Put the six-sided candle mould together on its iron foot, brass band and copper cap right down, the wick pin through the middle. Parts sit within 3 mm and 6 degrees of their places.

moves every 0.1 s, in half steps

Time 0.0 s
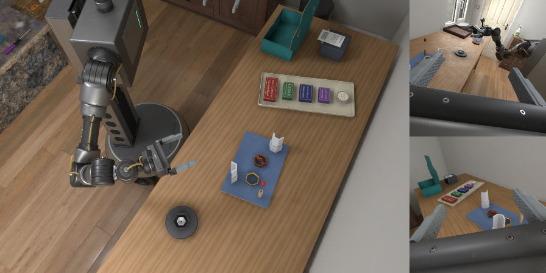C562 R472765381590507543543489411110e369803372 L498739521470507405405492529110e484777619

hold
R500496500 L500496500
R500488500e500488500 L500488500e500488500
R500476500e500476500 L500478500e500478500
R498466501e498466501 L498466501e498466501
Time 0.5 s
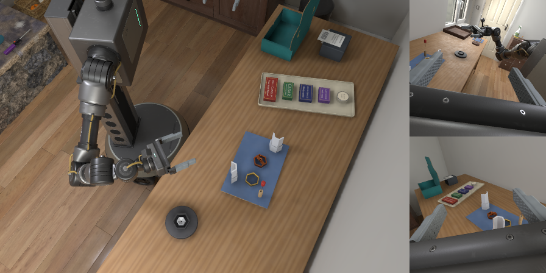C562 R472762381590507543543489411110e369801372 L499735521470507405405492529110e484774619

R498458501e500460500 L498458501e500458500
R500446500e502452496 L500446500e502450499
R500448500e502450496 L500448500e503452498
R500450500e500452497 L500452500e502454499
R500454500e500456500 L500454500e500456500
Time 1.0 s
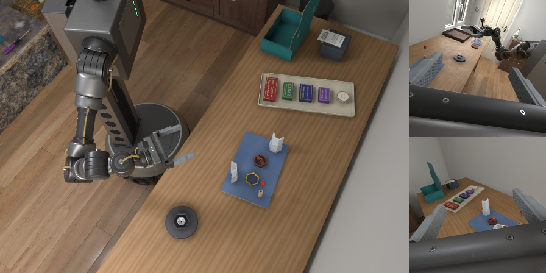C562 R472751381590507543543489411110e369789372 L498724521470507405405492529110e484763618

R500454500e500456500 L500454500e500456500
R500460500e500458503 L500458500e498458501
R500454500e500456500 L500454500e500454500
R500456500e500458500 L498458501e498456501
R498456501e500456500 L498456501e500456500
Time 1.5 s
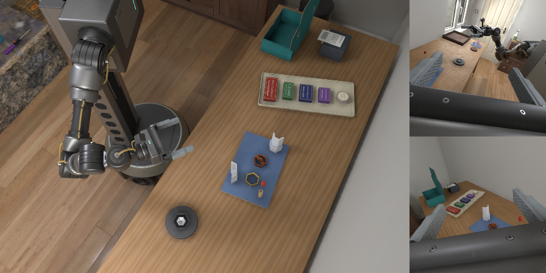C562 R472738381590507543543489411110e370777371 L498711521470507405405492529110e484751619

R498456501e498456501 L500456500e500456500
R500456500e500456500 L500456500e500456500
R500456500e500458500 L500458500e500458500
R500458500e500458500 L500458500e500458500
R500460500e498458501 L500460500e500458500
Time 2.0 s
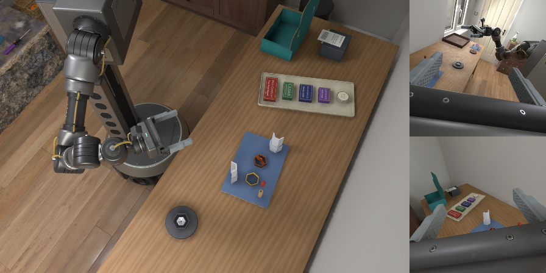C562 R472727381590507543543489411110e369766371 L498700521470507405405492529110e484740619

R500458500e500458500 L500458500e500458500
R500458500e500458500 L498458501e500458500
R501456502e500458500 L500456500e500456500
R500462503e500460503 L500462500e498460501
R498470501e498466507 L501470502e497466502
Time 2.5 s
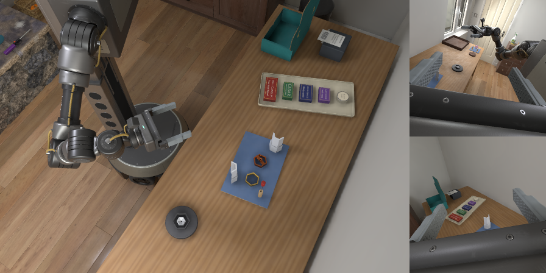C562 R472716381590507543543489411110e369755372 L498690521470507405405492529110e484729619

R500482500e498478507 L500482503e497480502
R500494500
L500500500
hold
hold
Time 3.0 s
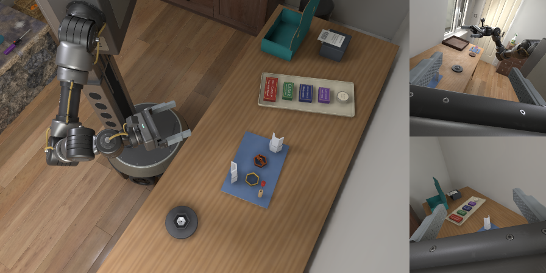C562 R472715381590507543543489411110e369753373 L499688521470507405405492529110e484727619

hold
hold
B507500509
B520500525
R510500503 B533501542
R521504504 B539502550
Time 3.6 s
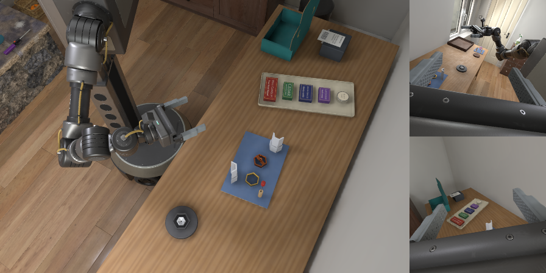C562 R486715387587506549549489414110e386753372 L503687528477507403403493523110e484726625

L518506507 B538502549
B529501535
B514500516
R474492492 L474490492
hold
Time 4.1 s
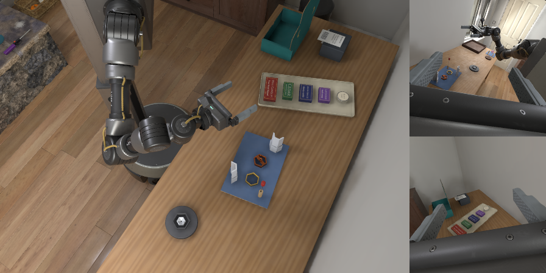C562 R516715400581507558558489420110e414753372 L517689543487507401401492512110e484726635

hold
L508502501
hold
hold
hold
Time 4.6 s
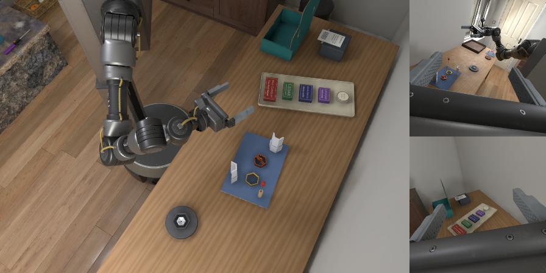C562 R515715399581507558558489420110e414753372 L517689542487507401401492512110e484726635

hold
hold
hold
R507518500499500508500
R506536495496502515500
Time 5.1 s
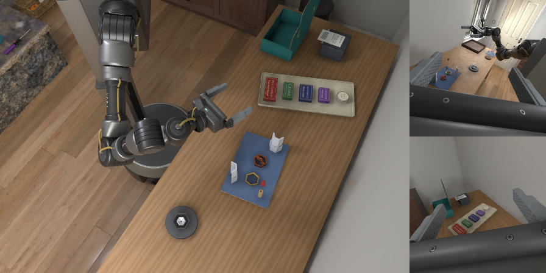C562 R513715399581507558558489419110e414752372 L515688541487507401401492512110e484726635

R503554488495504524500
R501568482495506529496
R505578476494508535500
R509586473493510538494e490460477
R513588470492510539500e492456476
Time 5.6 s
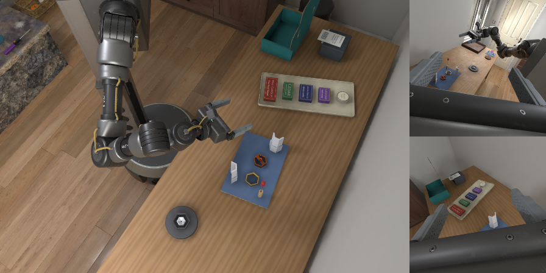C562 R515734394579532552555501417104e411746368 L515688542487507401401492512110e484726635

R511588469491512537496
R509584468491514537500
R506582468492514536496
R504578469491516534500
R504576472488516534495
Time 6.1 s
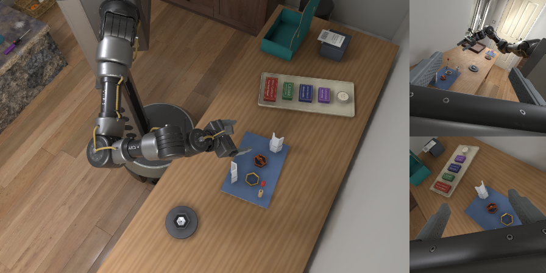C562 R518756386569560541543511411096e413736363 L515688542487507401401492512110e484726635

R500572477488518534500
R496570481487518532495
R490568487489518531500
R485564494489520531494
R477562503486520531500
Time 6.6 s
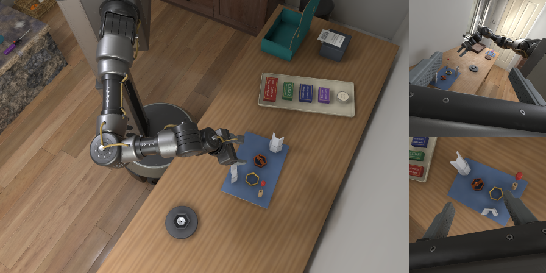C562 R516774382554581523525511404080e420726360 L515688542487507401401492512110e484726635

R470562510485520529495
R462562519486520528500
R458558524487520525497
R458550524487516520500
R464538519491512514500
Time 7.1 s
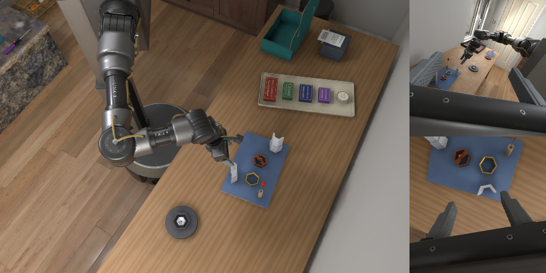C562 R507789386536593504506502400072e428717358 L515688542487507401401492512110e484726635

R477522513496506508500
hold
hold
hold
hold
hold
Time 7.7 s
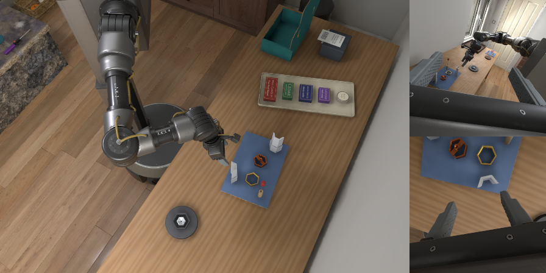C562 R504792387533594501504500400072e429718358 L515688542487507401401492512110e484726635

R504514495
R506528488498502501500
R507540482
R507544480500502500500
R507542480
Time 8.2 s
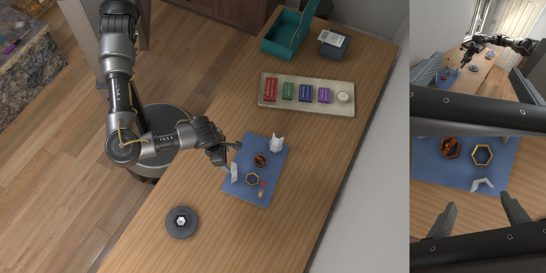C562 R506801384532595501502500400072e429724360 L515688542487507401401492512110e484726635

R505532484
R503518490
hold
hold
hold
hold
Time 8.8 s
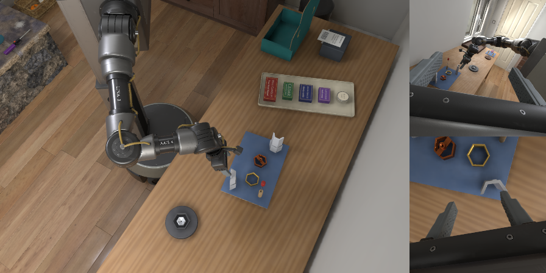C562 R507804382532595501502500400072e428727360 L515688542487507401401492512110e484726635

R500504483500508500500
R499508468500514500500
R496510465500514500500
R498512471500510500500
R502512483500506500500
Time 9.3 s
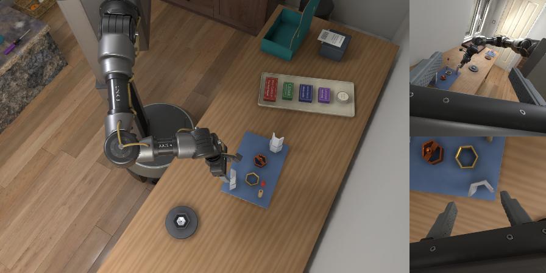C562 R506806376532595498494500400072e427726360 L515688542487507401401492512110e484726635

R505518494
R510528500
R513538500
R512536499
R509528498
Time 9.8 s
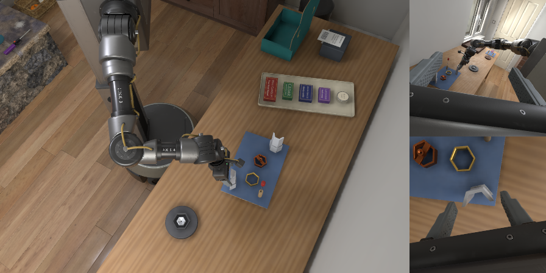C562 R509814375532595498493500400072e429733363 L515688542487507401401492512110e484726635

R507520500499500498500
R506516501
R503510500
hold
hold
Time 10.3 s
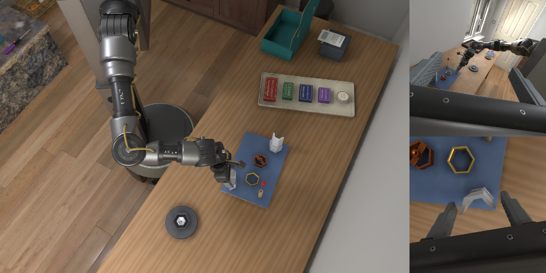C562 R510817375532595497493500400072e429736364 L515688542487507401401492512110e484726635

R500500500500500500460
R500500500500500500460
R500500500500500500460
R500500500500500500460
R500500500500500500460
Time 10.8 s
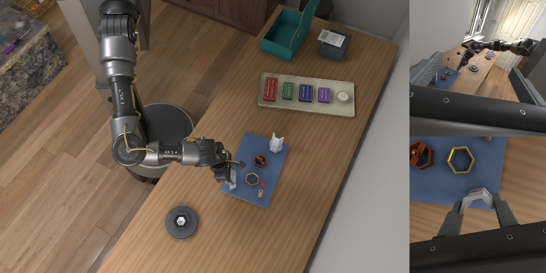C562 R510817375532595497493500400048e429736364 L515688542487507401401492512110e484726635

R500500500500500500490
R500500500500500500490
R500500500500500500490
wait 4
R500480500
R496458498500502500500
R485438486500506500500e487450480
R468434474500510500500e473434475
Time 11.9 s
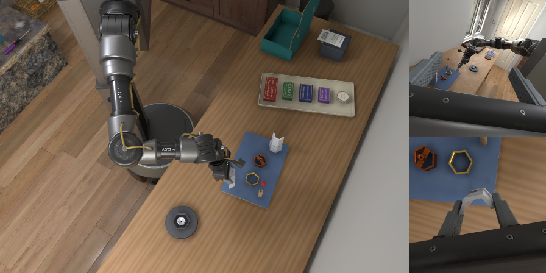C562 R508808373532595496490500401048e428731362 L516688542487507401401492512110e484726635

R451450462500512500500e458448481
R439474453501516502500e441482492
R429492443501520502500e428514504
R425496434500522500500
R418498429498524501500
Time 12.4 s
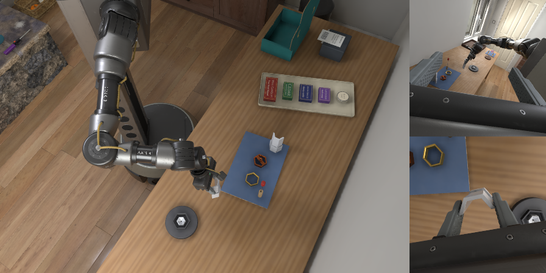C562 R492803359531595492474501403048e412727360 L515688542487507401401492512110e484726635

R414498430498526501500
R414498430498526501500
R417500430497524500500
R420508435497520500500
R427516440499516498500
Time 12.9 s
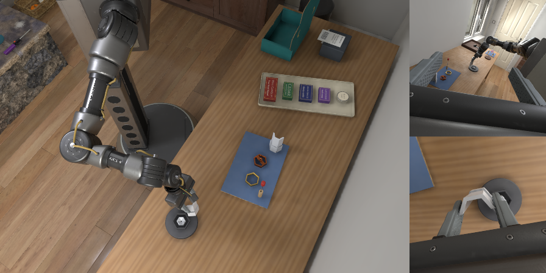C562 R473803343529595486457500410048e394731365 L515688542487507401401492512110e484726635

R440522450500512500500e463526523
R455524464
R473520478
R487510490
hold
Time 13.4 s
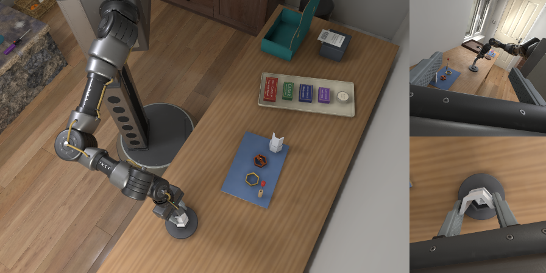C562 R463808334528595484452500412048e388735369 L515688542487507401401492512110e484726635

R500500500499502498500
hold
R500498503500500500500
hold
hold
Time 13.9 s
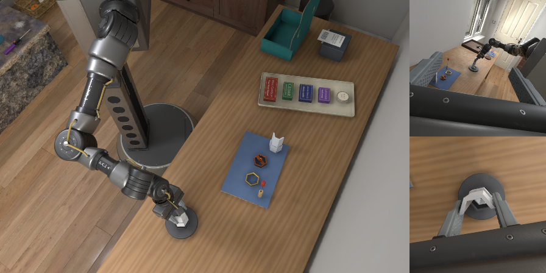C562 R463808334528595484452500412048e387735369 L515688542487507401401492512110e484726635

R500500500
hold
R498504501
R497512502500502500500
R497518502
R498518501502502499500
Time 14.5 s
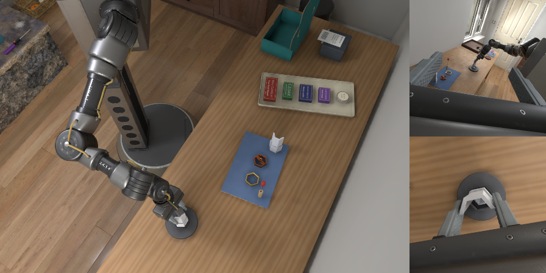C562 R462811334528595484451500413048e387736369 L515688542487507401401492512110e484726635

R498516501
R500514500
R500512500
R500514500
R500512500
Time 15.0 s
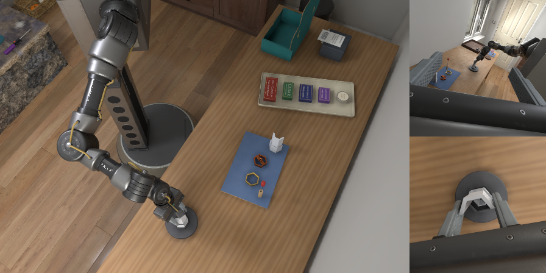C562 R462815334528595485451501413048e388738370 L515688542487507401401492512110e484726635

hold
hold
hold
hold
R500502500500500500520
hold
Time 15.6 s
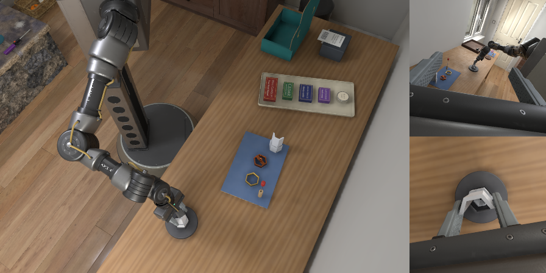C562 R462815334528595484451500413056e388738370 L515688542487507401401492512110e484726635

hold
hold
R495490504
R490470507
R486444511
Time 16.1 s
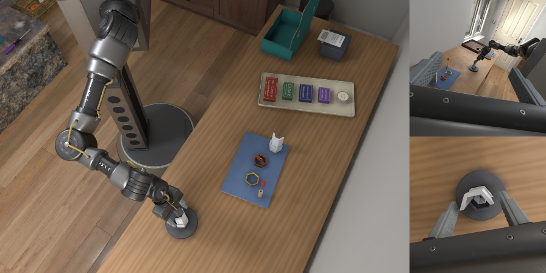C562 R461811335528595484451500413068e386737370 L515688542487507401401492512110e484726635

R481422514
R496424528500500497497
R531442547498500494500
R563470560497500490500
R586498563496500488500
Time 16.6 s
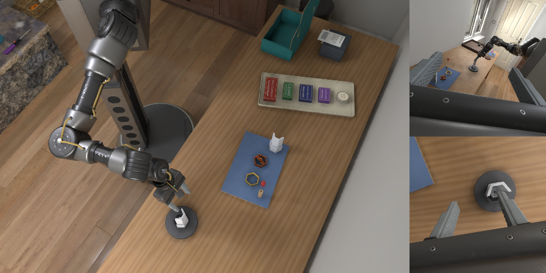C562 R467797346533593482450501413065e384733369 L515688542487507401401492512110e484726635

R593514563495500486495
R593520563495498486500e550536497
R591518564498498487500
R591514564499500488500
R592510566500500493495
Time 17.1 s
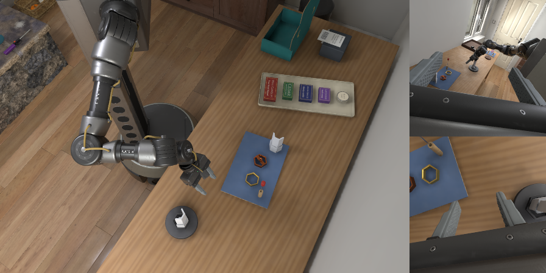C562 R491802362543588479451504413055e398740367 L515688542487507401401492512110e484726635

R592506566
R591502564502498499497
R583498560502500503500e612486488
R575494556505500506497e612492498
R569488551504500509500e609512515
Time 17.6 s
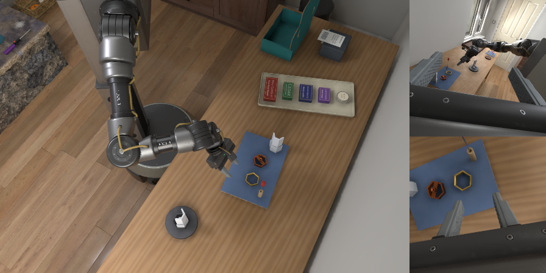C562 R512802377541589481451504413049e426738365 L515688542487507401401492512110e484726635

R567488552506500511497e610526529
R569486555506500511500e613504527
R572486556507500512500e616468517
R571486554507500512500e612444515
R567488552506500515500e611440524
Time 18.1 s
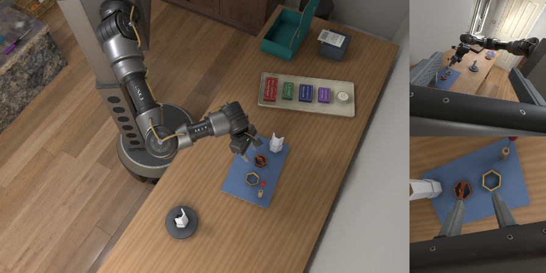C562 R528799390532594485450503413046e454736371 L515688542487507401401492512110e484726635

R565490553509500518495e608444533
R571494557513500523500e616444550
R576498563513500528500e626446573
R578504564513498530500e626450593
R571512561513498530500e616460610
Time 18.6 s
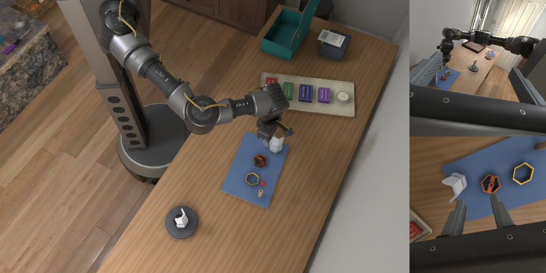C562 R548799407508600496450501413041e485722387 L515688542487507401401492512110e484726635

R557520549510500520500e594472602
R540530533506502511497e560486580
R521526514e533498547
R508512504500500500500e512500519
hold
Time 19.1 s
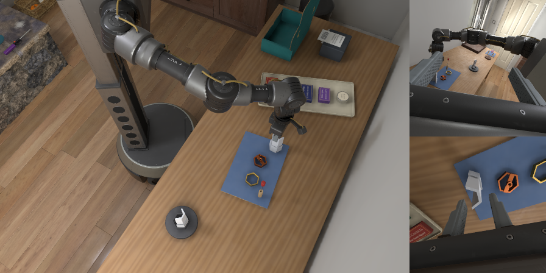C562 R556804413500600500450500413038e499718405 L515688542487507401401492512110e484726635

hold
hold
hold
hold
hold
R499504498
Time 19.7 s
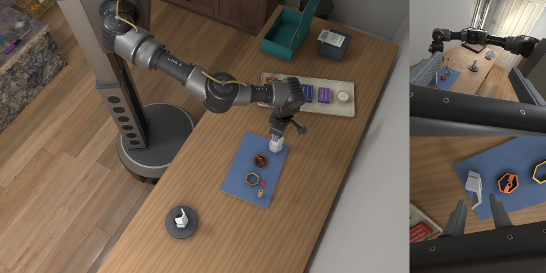C562 R556804413500600500450500413038e499718404 L515688542487507401401492512110e484726635

R499518498
R500532497
R500538497501502502500
R500534500
R498526501
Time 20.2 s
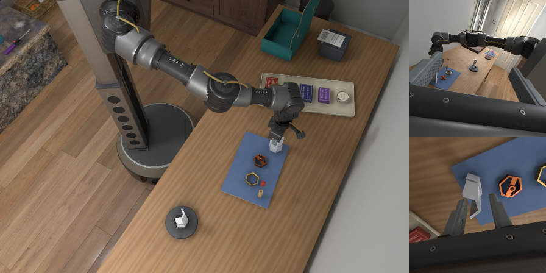C562 R556812413499600500449500414038e500722408 L515688542487507401401492512110e484726635

R500518500
R500514500
R500512500
R500508500
hold
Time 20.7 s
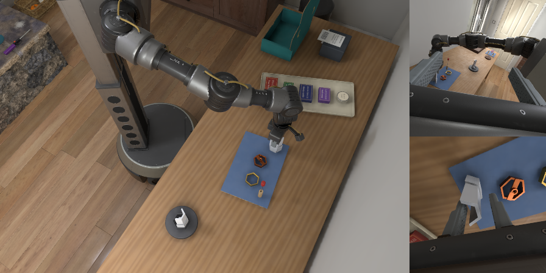C562 R556815413500600500449500414038e500724409 L515688542487507401401492512110e484726635

hold
R499498498499500498469
hold
R500500500
hold
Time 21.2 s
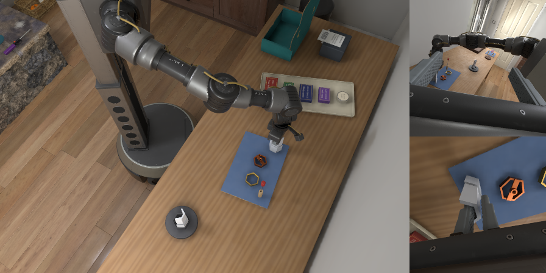C562 R556815412500600500449500414014e500724408 L515688542487507401401492512110e484726635

hold
hold
hold
hold
R498478501
R496454498
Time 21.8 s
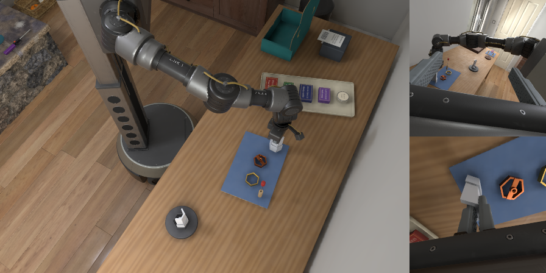C562 R556814413500600500449500414006e500724408 L515688542487507401401492512110e484726635

R484432485500508500500
R467424470500516500500e471446432
R444436452500526500500e455438414
R423454438501534502500e440444407
R411470429501538502500e424452407
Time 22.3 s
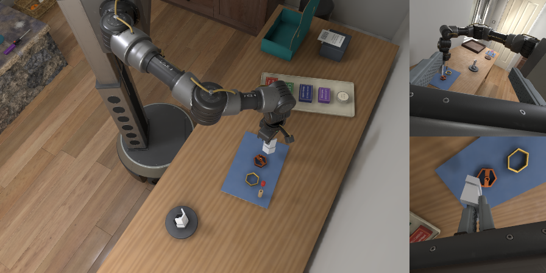C562 R543798402500600500433500426006e490711390 L515688542487507401401492512110e484726635

R413474428501540502500e423452418
R411476429501540502500e422454426
R414474432501540502500e420460435
R412474431500538500500e414476437
R412474431500538500500e405486444
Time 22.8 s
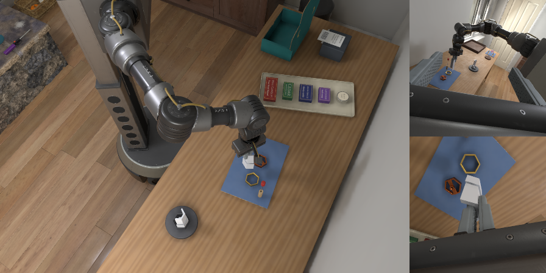C562 R521791384500600500412500453006e469701370 L515688542487507401401492512110e484726635

R412476431500540500500e406490448
R412476431501540502500
R410476435501538502500
R410474438500538500500
R409474439498540501500
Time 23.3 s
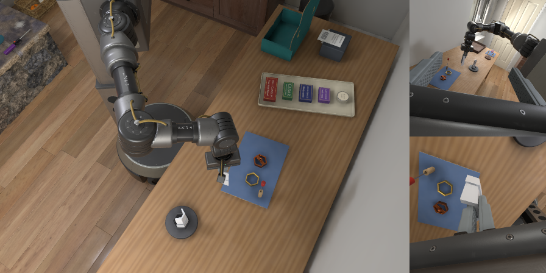C562 R499785366500600500401500487006e444700359 L515688542487507401401492512110e484727635

R408474442498538501500
R409476446500538500500
R407478450500536500500e406494491 Le500498500
R405478457500536500500e408482497 Le498498501
R400476460501536502500e406468501 Le500498500
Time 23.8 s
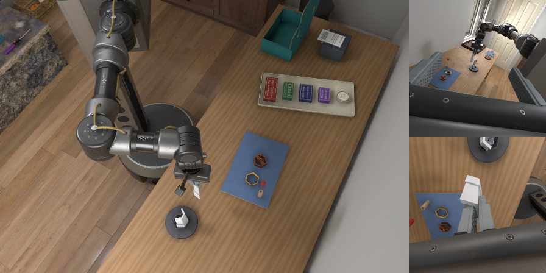C562 R475780353500600500402500520006e419699356 L515688541487507401401492512110e484726635

R395476467500538500500e402458509
R394476473500538500500e404446515
R407496473498532501500e425444517
R424520470498528501500e455458514
R457546473500518500500
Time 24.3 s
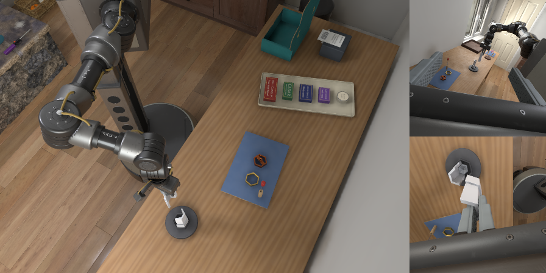C562 R451779345500600500412500547006e398687359 L515688542487507401401492512110e484726635

R487562477500510500507
R506568481
R511566484
R512564486
R512564486
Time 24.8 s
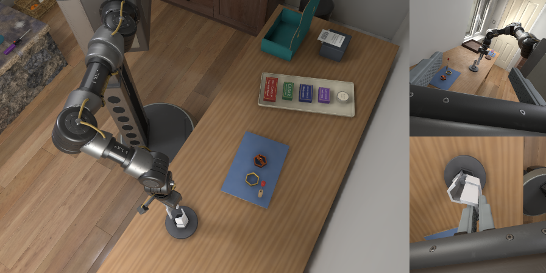C562 R453797340500600500413500549006e405691357 L515688542487507401401492512110e484726635

R510558487
R509552488
R507534492
R502512496500500500500
R500498500
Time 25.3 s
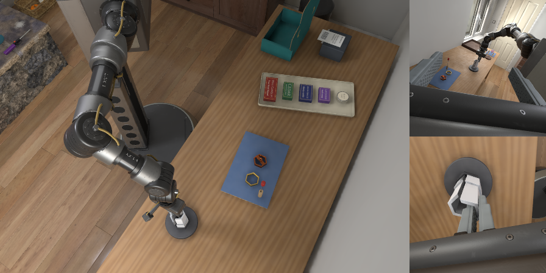C562 R455806338500600500413500549006e412695356 L516688541487507401401492512110e484726635

hold
hold
hold
hold
hold
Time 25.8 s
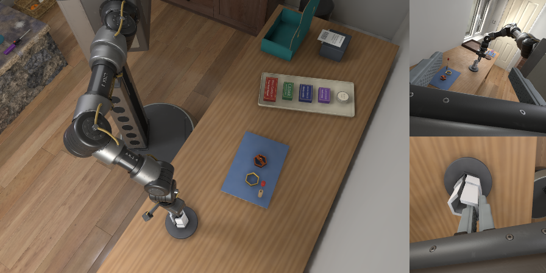C562 R455806338500600500413500549006e412695356 L515688542487507401401492512110e484726635

R501498502
R501498502
hold
hold
R503506498
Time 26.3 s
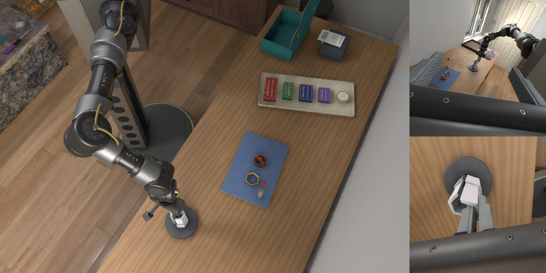C562 R455806338500600500413500549006e413695356 L515688542487507401401492512110e484726635

R508512497500498500500
R508516497
R508516497
R504516499500500497500
R500516500
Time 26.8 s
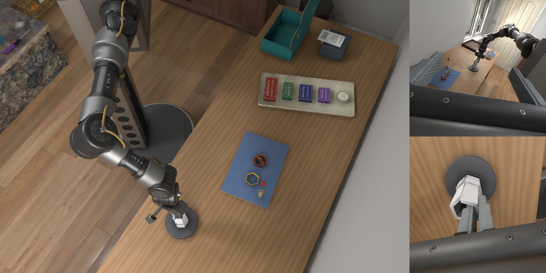C562 R457811337501600500413500549006e416697356 L515688542487507401401492512110e484726635

R500516500
R500516500
hold
R500502500
hold
hold
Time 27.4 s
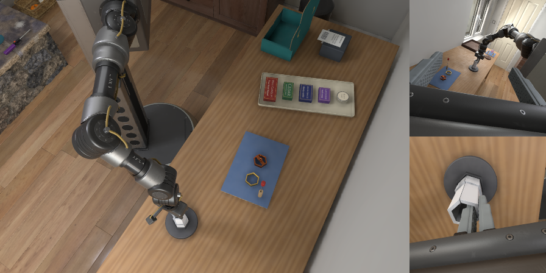C562 R457813337501600500413501549006e418698356 L515688542487507401401492512110e484726635

R500502500500500500516
hold
hold
hold
R500494500
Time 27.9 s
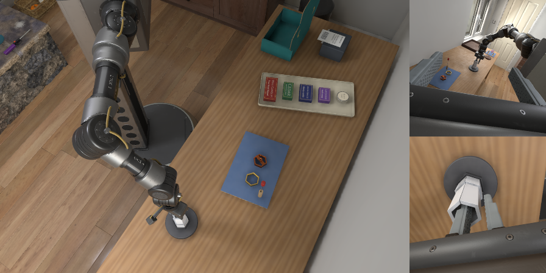C562 R457813337501600500413501549022e418698356 L515688542487507401401492512110e484726635

R498476501
R501454502
R505430504497496500500e458480501
R513418508493492498505
R528440517487484492500
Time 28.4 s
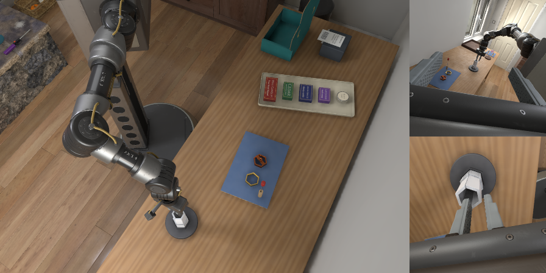C562 R458800338502600498411503546022e410694356 L515688542487507401401492512110e484726635

R541472524479476489508
R552498529474474489500
R555512529473472491504
R556518531473472491500
R554520532474472492505
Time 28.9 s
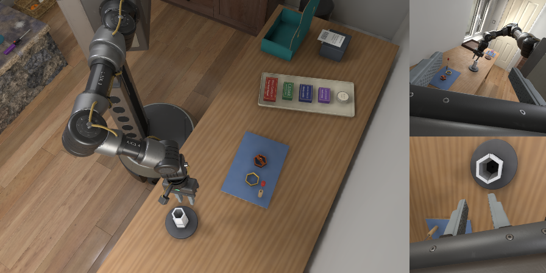C562 R470799345514597478404519523034e412694356 L515688542487507401401492512110e484726635

R557520535475470494500
R561522537478468497505
R563524540480466500500
R567526545481464502505
R569526548484464505500
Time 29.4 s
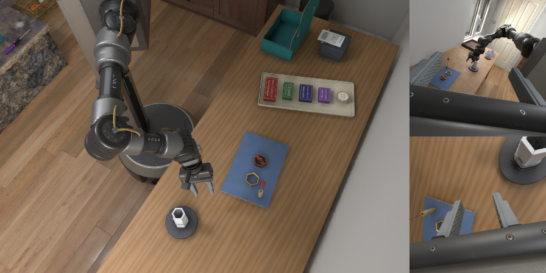C562 R486805355524591465403522490049e426701356 L515688542487507401401492512110e484726635

R569526548485464506505
R570526550488464507500
R570528550489464508505
R571528551490462510500
R571528551492462509506
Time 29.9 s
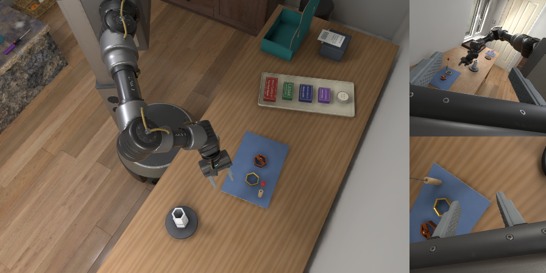C562 R504812368530589464410512457059e445711360 L515688542487507401401492512110e484726635

R571528551492462509500
R571530551492464509504
R572534548492466509500e573530537
R571538541493470508500e570528540
R561538527494478505500e557524535
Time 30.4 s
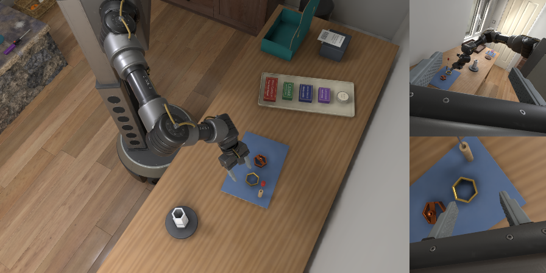C562 R521820379533589467426503433069e463719369 L515688542487507401401492512110e484726635

R544536512497488502500e539522528
R522522503e519514516
R506508501e504508505
hold
hold
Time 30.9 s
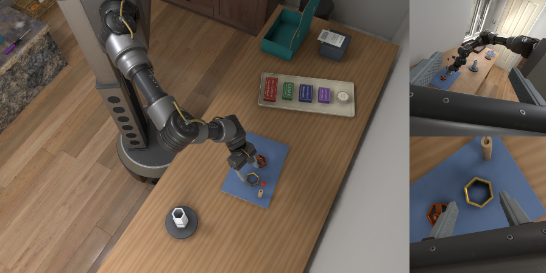C562 R529826382534588468431500427069e468722373 L515688542487507401401492512110e484726635

hold
R507516492
R512530486500502500500
R511534484
R509526488
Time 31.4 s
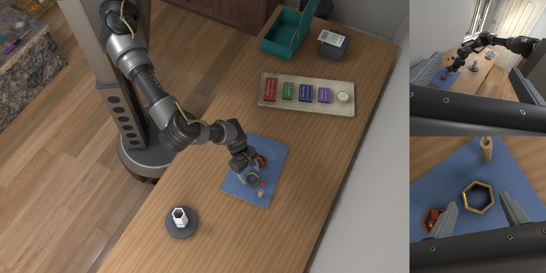C562 R530830380533589468431500428069e469725375 L515688542487507401401492512110e484726635

R507520492499500498500
R505516494
R503510498
R502504499
hold
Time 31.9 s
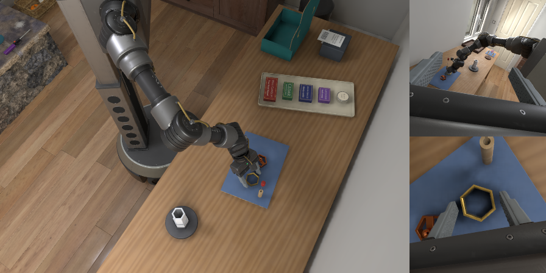C562 R532834378534588467431500428069e470727376 L515688542487507401401492512110e484726635

R500500500500500500460
R500500500500500500460
R500498500500500500460
R500498500500500500460
R500498500500500500490
R500500500500500500490
R500500500500500500490
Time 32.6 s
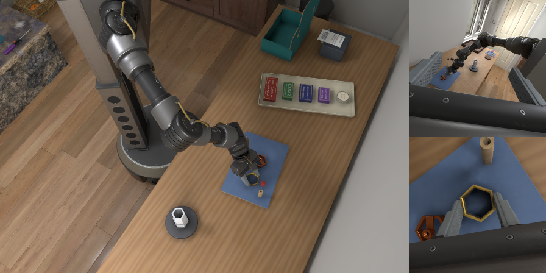C562 R532834378534588467431500428050e470727376 L515688542487507401401492512110e484726635

hold
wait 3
R498478501
R496456498
R486434491500502500500
R468424481500504500500
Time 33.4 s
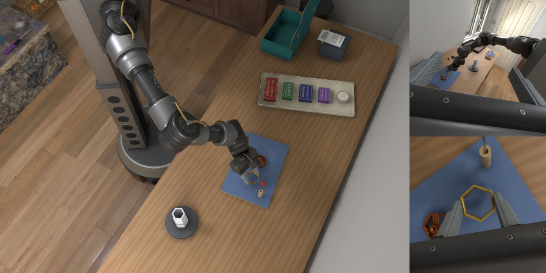C562 R531826378534588467430500428050e467723373 L516688542487507401401492512110e484726635

R445430467500506500500
R425446454501510502500
R412458446501512502500
R409462443500512500500
R411464445500510500500
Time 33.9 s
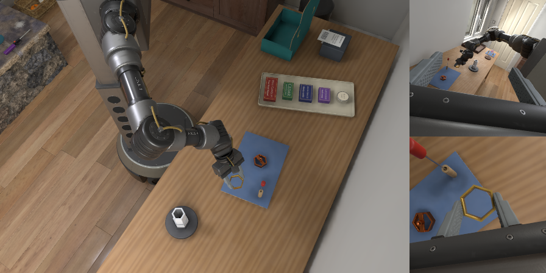C562 R512812366531588465425500434050e449712362 L515688542487507401401492512110e484726635

R409466446500510500500
R409466446500510500500
R412464446500510500500
R411464445500512500500
R409466446500512500500
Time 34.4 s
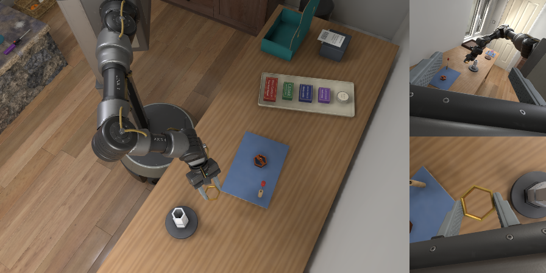C562 R492804353528588462420500440050e426701356 L515688542487507401401492512110e484726635

R409466446500510500500e406462498 Le498500501
R412468446500510500500e408464504
R416482448500510500500e420472508
R422496454
R438510461498504501500
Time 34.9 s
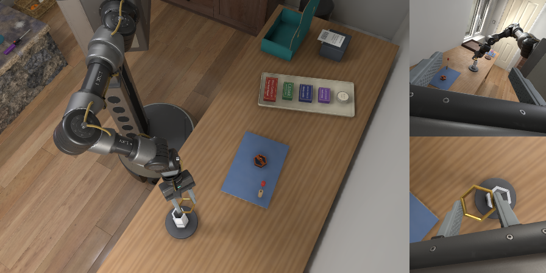C562 R469798340524588460415500448050e405693357 L515688542487507401401492512110e484726635

R457518473
R476514485
hold
hold
hold
hold
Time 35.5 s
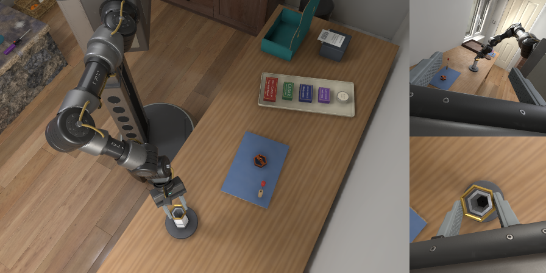C562 R461800335524588459414499449050e402691357 L515688542487507401401492512110e484726635

R500512500502500499500
R500522500
R500524500502502499500
R498522501
R498528501
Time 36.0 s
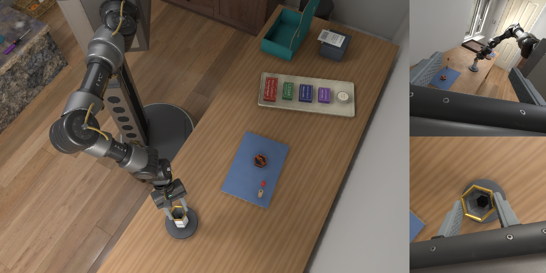C562 R461805335524588460413501450050e405693357 L515688542487507401401492512110e484726635

R500538503
R500548500
R500554500
R500548500
R500536500
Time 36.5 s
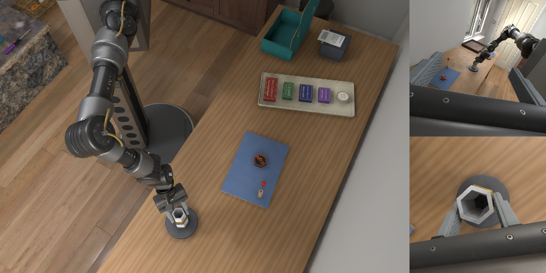C562 R461817335524589460413501450050e415698356 L515688542487507401401492512110e484726635

R500526500
R498518501
hold
hold
hold
R500506500
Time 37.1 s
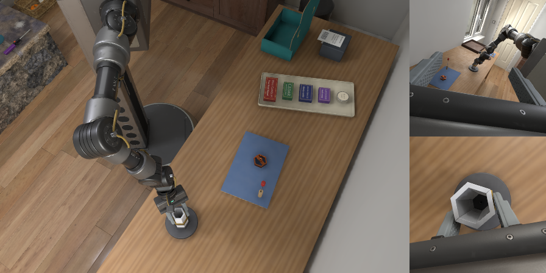C562 R461820335524588459413500450050e418701356 L515688542487507401401492512110e484726635

hold
R500506500503500500518
hold
hold
hold
hold
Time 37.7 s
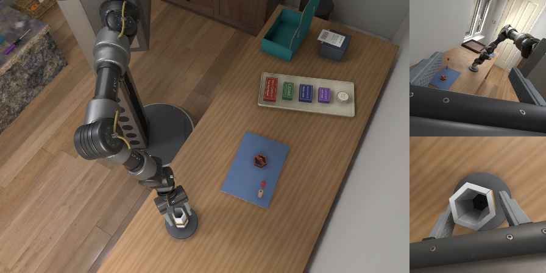C562 R461821335524589460413500450068e419701356 L515688541487507401401492512110e484726635

hold
R498488507
R494472515
R487450522
R481430532
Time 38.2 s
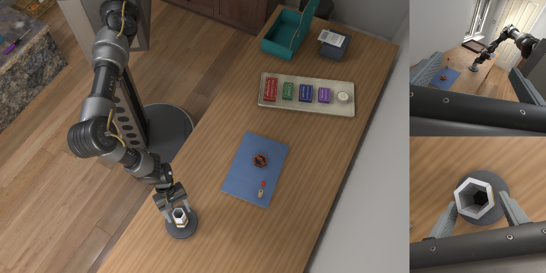C562 R460816337524589460413501450068e413697356 L516688542487507401401492512110e484726635

R489420538
R509420546500502500500
R543442543503506500500
R579480531504510502500
R602510526506512501500
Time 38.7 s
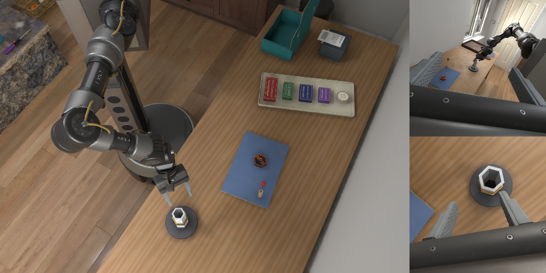C562 R466800347522589460412501453068e409693356 L515688542487507401401493512110e484726635

R609522528506514501500
R602524538504514502500
R593522550504512502500
R589520558504512502500
R587520565504514502500e615542526
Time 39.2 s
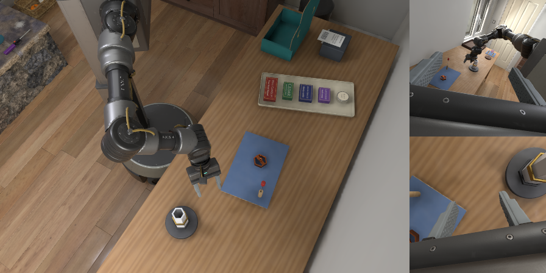C562 R491806358517591463407502464068e436706358 L515688542487507401401492512110e484726635

R585522569504514502500e617536535
R585522569504514502500
R577522572502512503500
R577520575501512502500
R574520577503514500500
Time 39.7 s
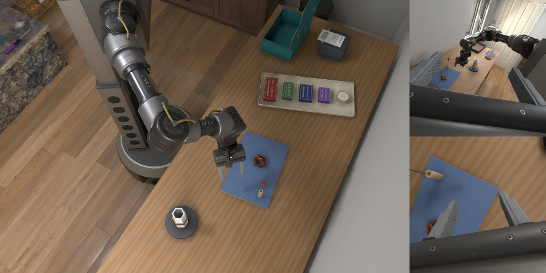C562 R512812376511593464403501475068e464715369 L515688542487507401401492512110e484726635

R575522579503514500500
R575522579504512502500
R575522579504512502500e593512583
R572524571501512502500e584508584
R571528564501512502500
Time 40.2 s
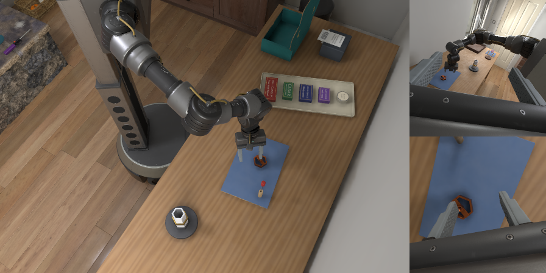C562 R531817396505594465401501486068e487721389 L515688542487507401401492512110e484726635

R557534549501510502500
R542538529
R523532510
hold
R503502500
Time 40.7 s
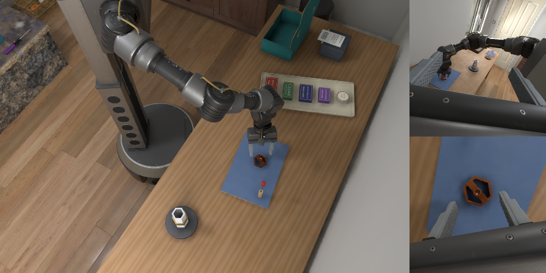C562 R541825403503594466400500491068e495727402 L515688542487507401401492512110e484726635

hold
hold
R500518493500502500500
R501534484
R500538483500502500500
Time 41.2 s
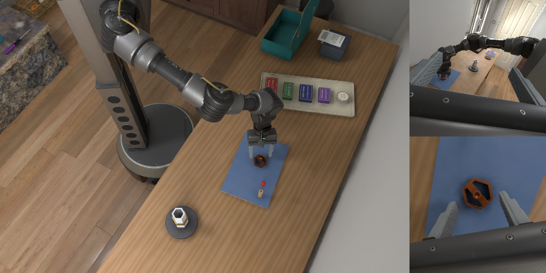C562 R541828402502594466400499492068e495729403 L515688542487507401401492512110e484726635

R500528487
R498524491
R500518493
R500510497
hold
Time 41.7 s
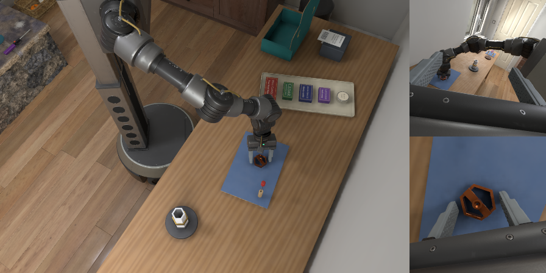C562 R541834399502594466400500492068e495732404 L515688542487507401401492512110e484726635

hold
R500500500502500499460
R499500498502500499460
R499500498500500500460
R500500500500500500460
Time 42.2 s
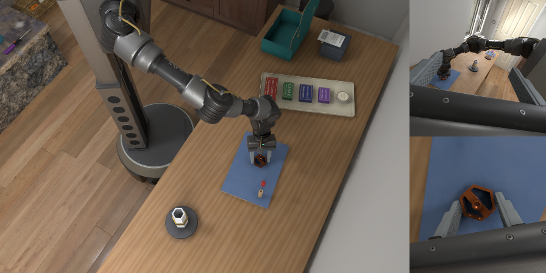C562 R541834399503594466400500492056e494732404 L515688542487507401401492512110e484726635

R501500502500500500460
R500500500500500500490
R500500500500500500490
R500500500500500500490
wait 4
R499476498
R495452496
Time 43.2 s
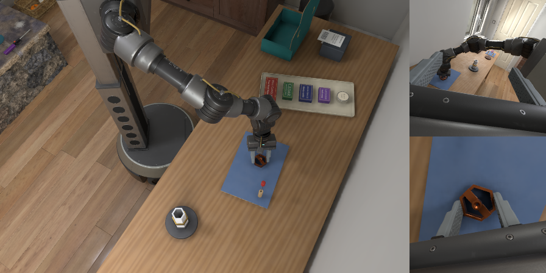C562 R541833399503594466400500492050e494731403 L515688542487507401401492512110e484726635

R482428486500498500500
R464422472500494500500
R438432451501490502500
R420452438501486502500
R411464429501486502500e416458408
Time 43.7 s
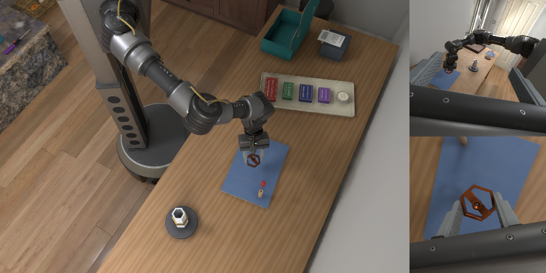C562 R530816390505594467401500485050e483720384 L515688542487507401401492512110e484726635

R408470429501486502500
R410470430501486502500
R411470432500484500500
R412470431500484500500
R410470430500484500500
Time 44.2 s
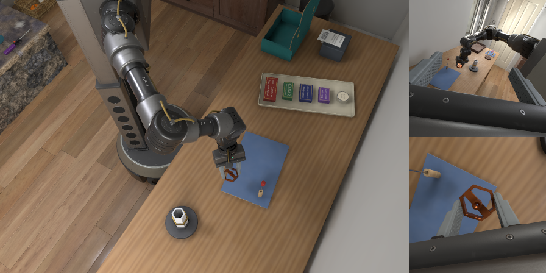C562 R507809372509594468404500472050e458711365 L515688542487507401401492512110e484726635

R411470429500486500500
R410470430500486500500
R410470430500484500500
R410470430500484500500
R412470431500486500500
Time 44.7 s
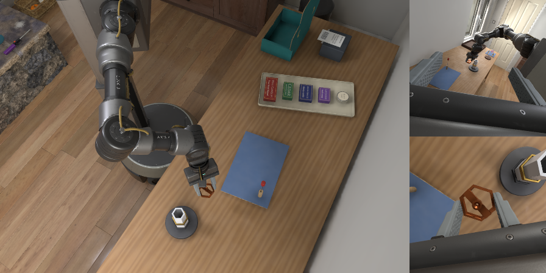C562 R484801353514594469409500459050e427701356 L515688542487507401401492512110e484726635

R414472432499486498500e382466499
R415482434499488498500e394472505
R423496441500490500500e413478511
R437512450500494500500
R455520464500496500500
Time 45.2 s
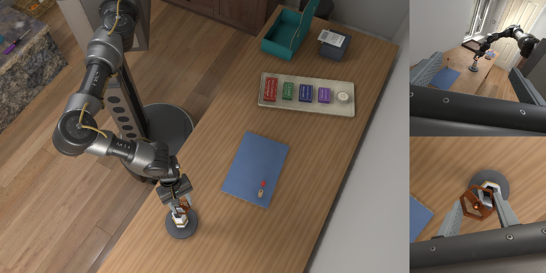C562 R464799338517594471413500450050e403695357 L515688542487507401401492512110e484726635

R476514481
hold
hold
hold
hold
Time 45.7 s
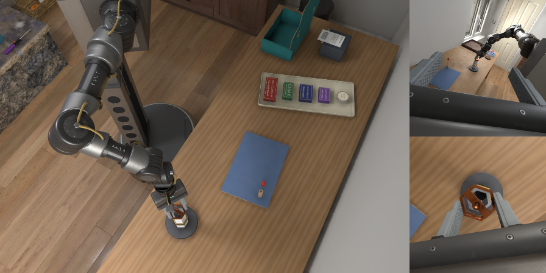C562 R461801335517594471414500450050e402694357 L515688542487507401401492512110e484726635

R500500500
R500502500
R500510500
R500520500498500501500
R500522500
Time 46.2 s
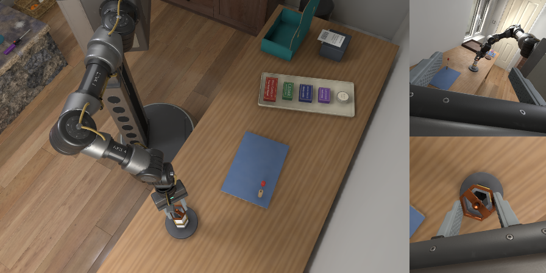C562 R461802335517594471414500450050e403695357 L515688542487507401401492512110e484726635

R500518500
R500516500
R500516500
R498516501
R500514500
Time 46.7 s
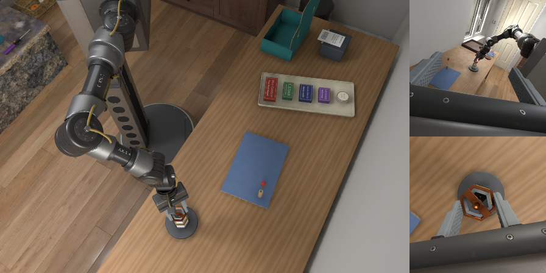C562 R461808335517594470414499450050e407696356 L515688542487507401401492512110e484726635

R500508500
hold
hold
hold
R500506500500500500518
hold
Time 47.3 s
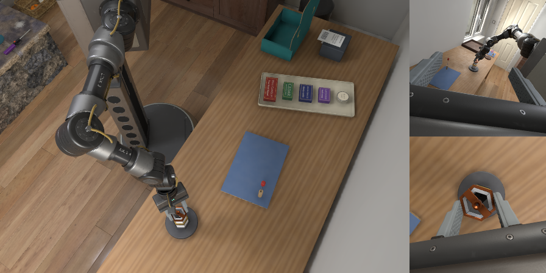C562 R461808335517594470414500450054e407696356 L515688542487507401401492512110e484726635

hold
hold
R495488504
R493470510
R494448519500498500500
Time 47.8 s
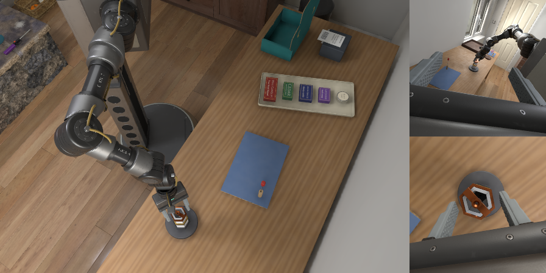C562 R461806336517594470414499450068e405695357 L515688542487507401401492512110e484726635

R498428527e456484508
R521428534501494502495e476490505
R558446537501490502500e518506497
R589470538501486502490
R607488535501486502500
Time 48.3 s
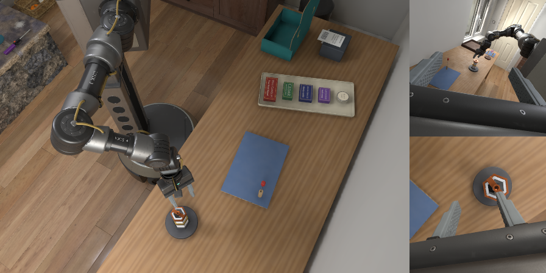C562 R470792344519594471417499444058e405695357 L515688542487507401401492512110e484726635

R608496533501484502496
R608496533503484500500
R604496534503484500496
R604496534501484502500
R605496533501484502495
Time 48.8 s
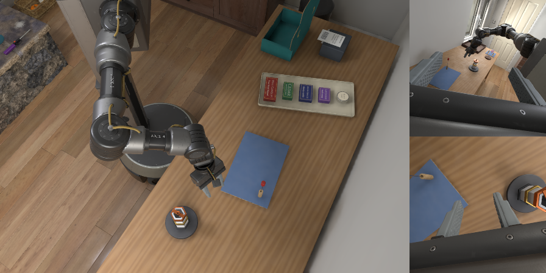C562 R497791353521595476426499433050e428700356 L515688542487507401401492512110e484726635

R608496533500484500500
R605496533500484500496
R604496532500484500500
R600500530500484500497e586514528
R593510527500486500500e581512531
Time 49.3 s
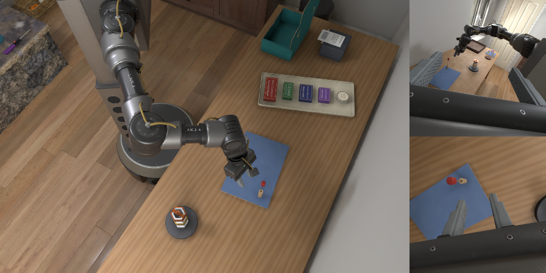C562 R524790361524595480437500423038e452706362 L515688542487507401401492512110e484726635

R577520519500490500500e567510529
R556528511
R532524503
R513512500
hold
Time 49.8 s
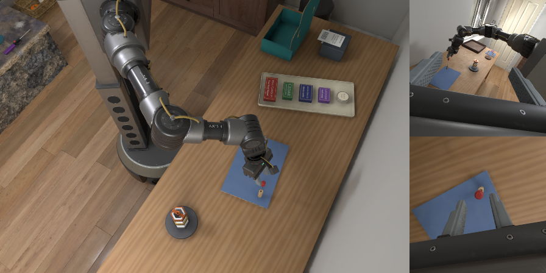C562 R537795364524595481440499420038e464708368 L516688542487507401401492512110e484726635

hold
R500500500
hold
R502504499
R502516496
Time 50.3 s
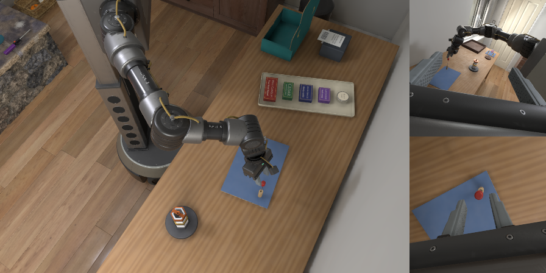C562 R537796364524595481440499420038e464708368 L515688542487507401401492512110e484726635

R504530492502498499500
R507532492
R505528494
R505520496500500500500
R503518498
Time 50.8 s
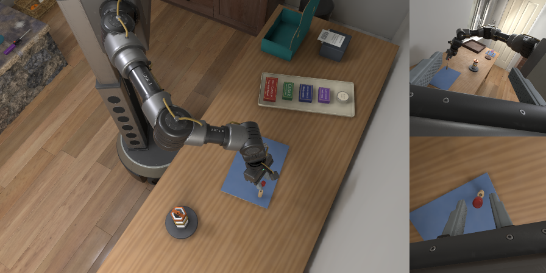C562 R539803362525595482441500420038e466712369 L515688542487507401401492512110e484726635

hold
hold
hold
R500500500500500500462
hold
R500500500
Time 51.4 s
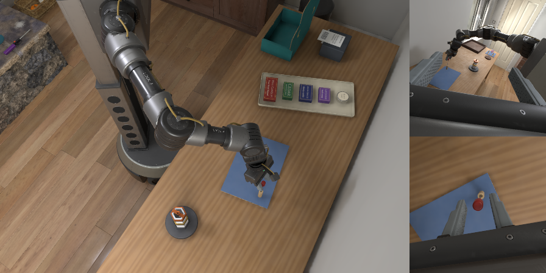C562 R539804362525595482441500420032e466712370 L515688542487507401401492512110e484726635

hold
hold
hold
hold
hold
R500478500
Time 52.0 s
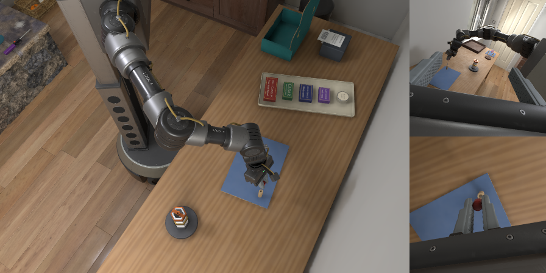C562 R539804362525595482441500420015e466712370 L515688542487507401401492512110e484726635

R500456500
R500436500
R497426500
R490420497500502500500
R480424493500506503500
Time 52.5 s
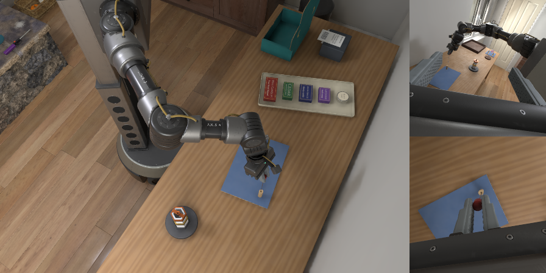C562 R538786362525595482440500420015e463706367 L515688542487507401401492512110e484726635

R452436483501514502500
R426450476501520502500
R405464467501524502500
R397474463501526502500
R394478463501526502500
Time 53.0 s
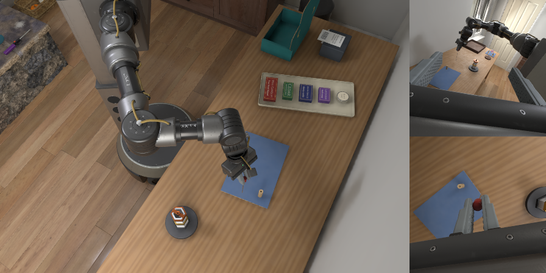C562 R517775354520595478426500433015e447701360 L515688542487507401401492512110e484726635

R394480463501526502500
R395480464500528500500
R394480463500528500500
R393480465500526500500
R392480464498526501500
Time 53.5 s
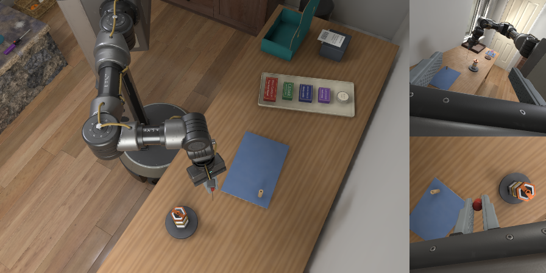C562 R490770345515595474412501452015e424698356 L515688542487507401401492512110e484726635

R398482464498524501500e414468502 Le498500501
R402486466500522500500e420452508
R411492469500516500500e421444512
R419498473499510498500e432444516
R432504476e445452517
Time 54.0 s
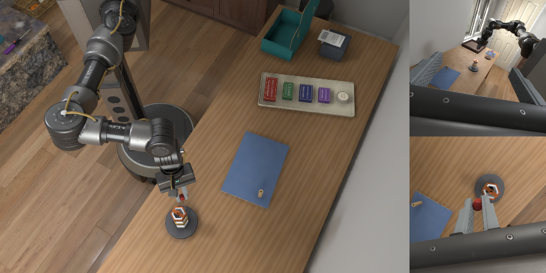C562 R466768336511595471406500466014e403687358 L515688542487507401401492512110e484726635

R448504481500502500500e458464514
R469504489e476484508
hold
hold
hold
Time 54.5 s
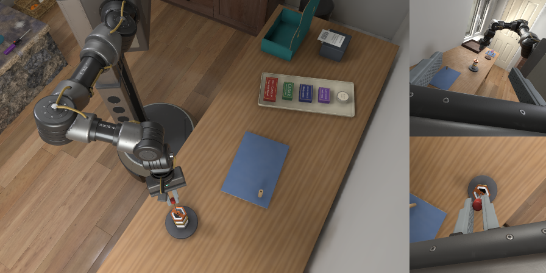C562 R461769334511595471406500466014e397682360 L515688542487507401401492512110e484726635

hold
R501508502
R501516504502500499500
R501520502
R500520500
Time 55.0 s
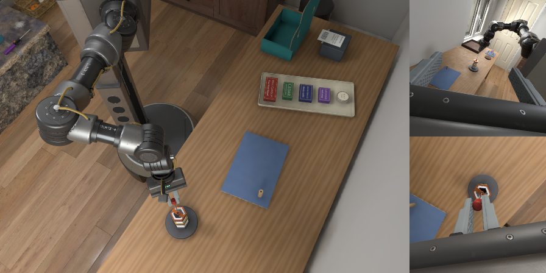C562 R461771334511595472406501466014e398683359 L515688542487507401401492512110e484726635

R500524500
R498530501
R500540500
R500550500
R500556500
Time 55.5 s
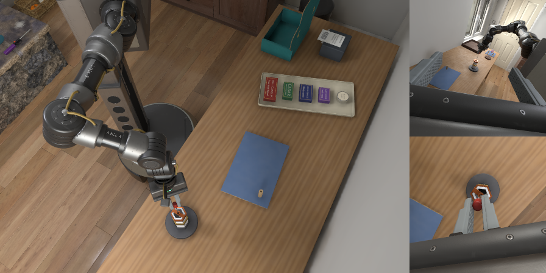C562 R461782334511595472406501466014e400685358 L515688542487507401401492512110e484726635

R500558500
R500558500
R500556500
R498550501
R498542501
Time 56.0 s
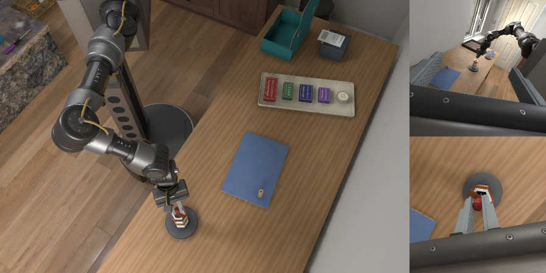C562 R461795334511595472406501466014e406689357 L515688542487507401401492512110e484726635

R500530500
R500520500
R498516501
R500514500
R500510500
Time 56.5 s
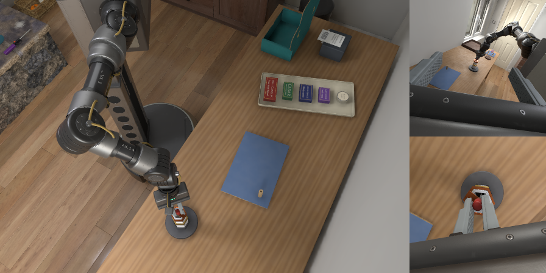C562 R461802334511595472406501467015e410691356 L515688542487507401401492512110e484726635

hold
hold
hold
R500504500500500500521
hold
hold
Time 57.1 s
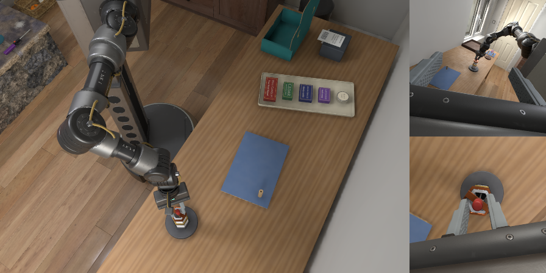C562 R461802334511595472406501467035e410691356 L515688542487507401401492512110e484726635

hold
hold
hold
R500488503
R497470510e480492503
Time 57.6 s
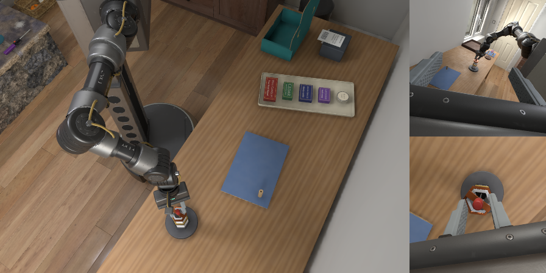C562 R461801335511595471406501467035e410691356 L515688542487507401401492512110e484726635

R495450516e466488505
R493432520
R490424523
R490420523
R491428522
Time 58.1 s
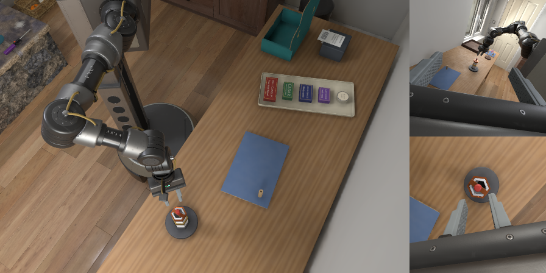C562 R459783340511595471406501466035e400686358 L515688542487507401401492512110e484726635

R493440518
R496462511
R499482506
hold
R500500500
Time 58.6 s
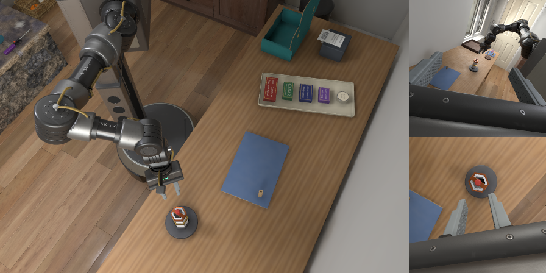C562 R458776342511595471406501467035e396682360 L515688542487507401401492512110e484726635

hold
hold
hold
hold
hold
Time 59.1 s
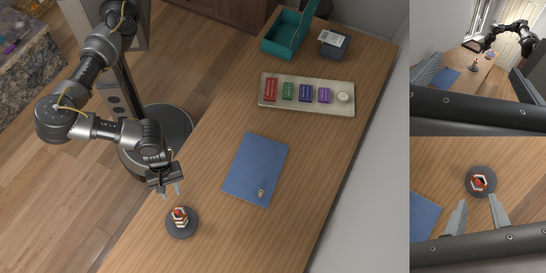C562 R458776342511595471406501467035e396682360 L515688542487507401401492512110e484726635

hold
hold
hold
hold
hold
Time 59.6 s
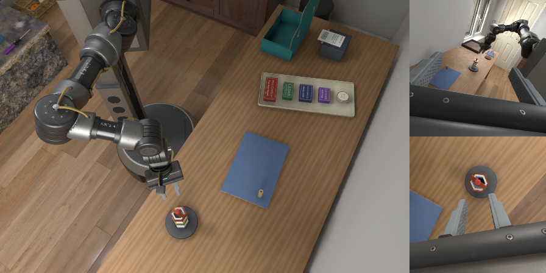C562 R458776342511595471406501467035e396682360 L515688542487507401401492512110e484726635

done
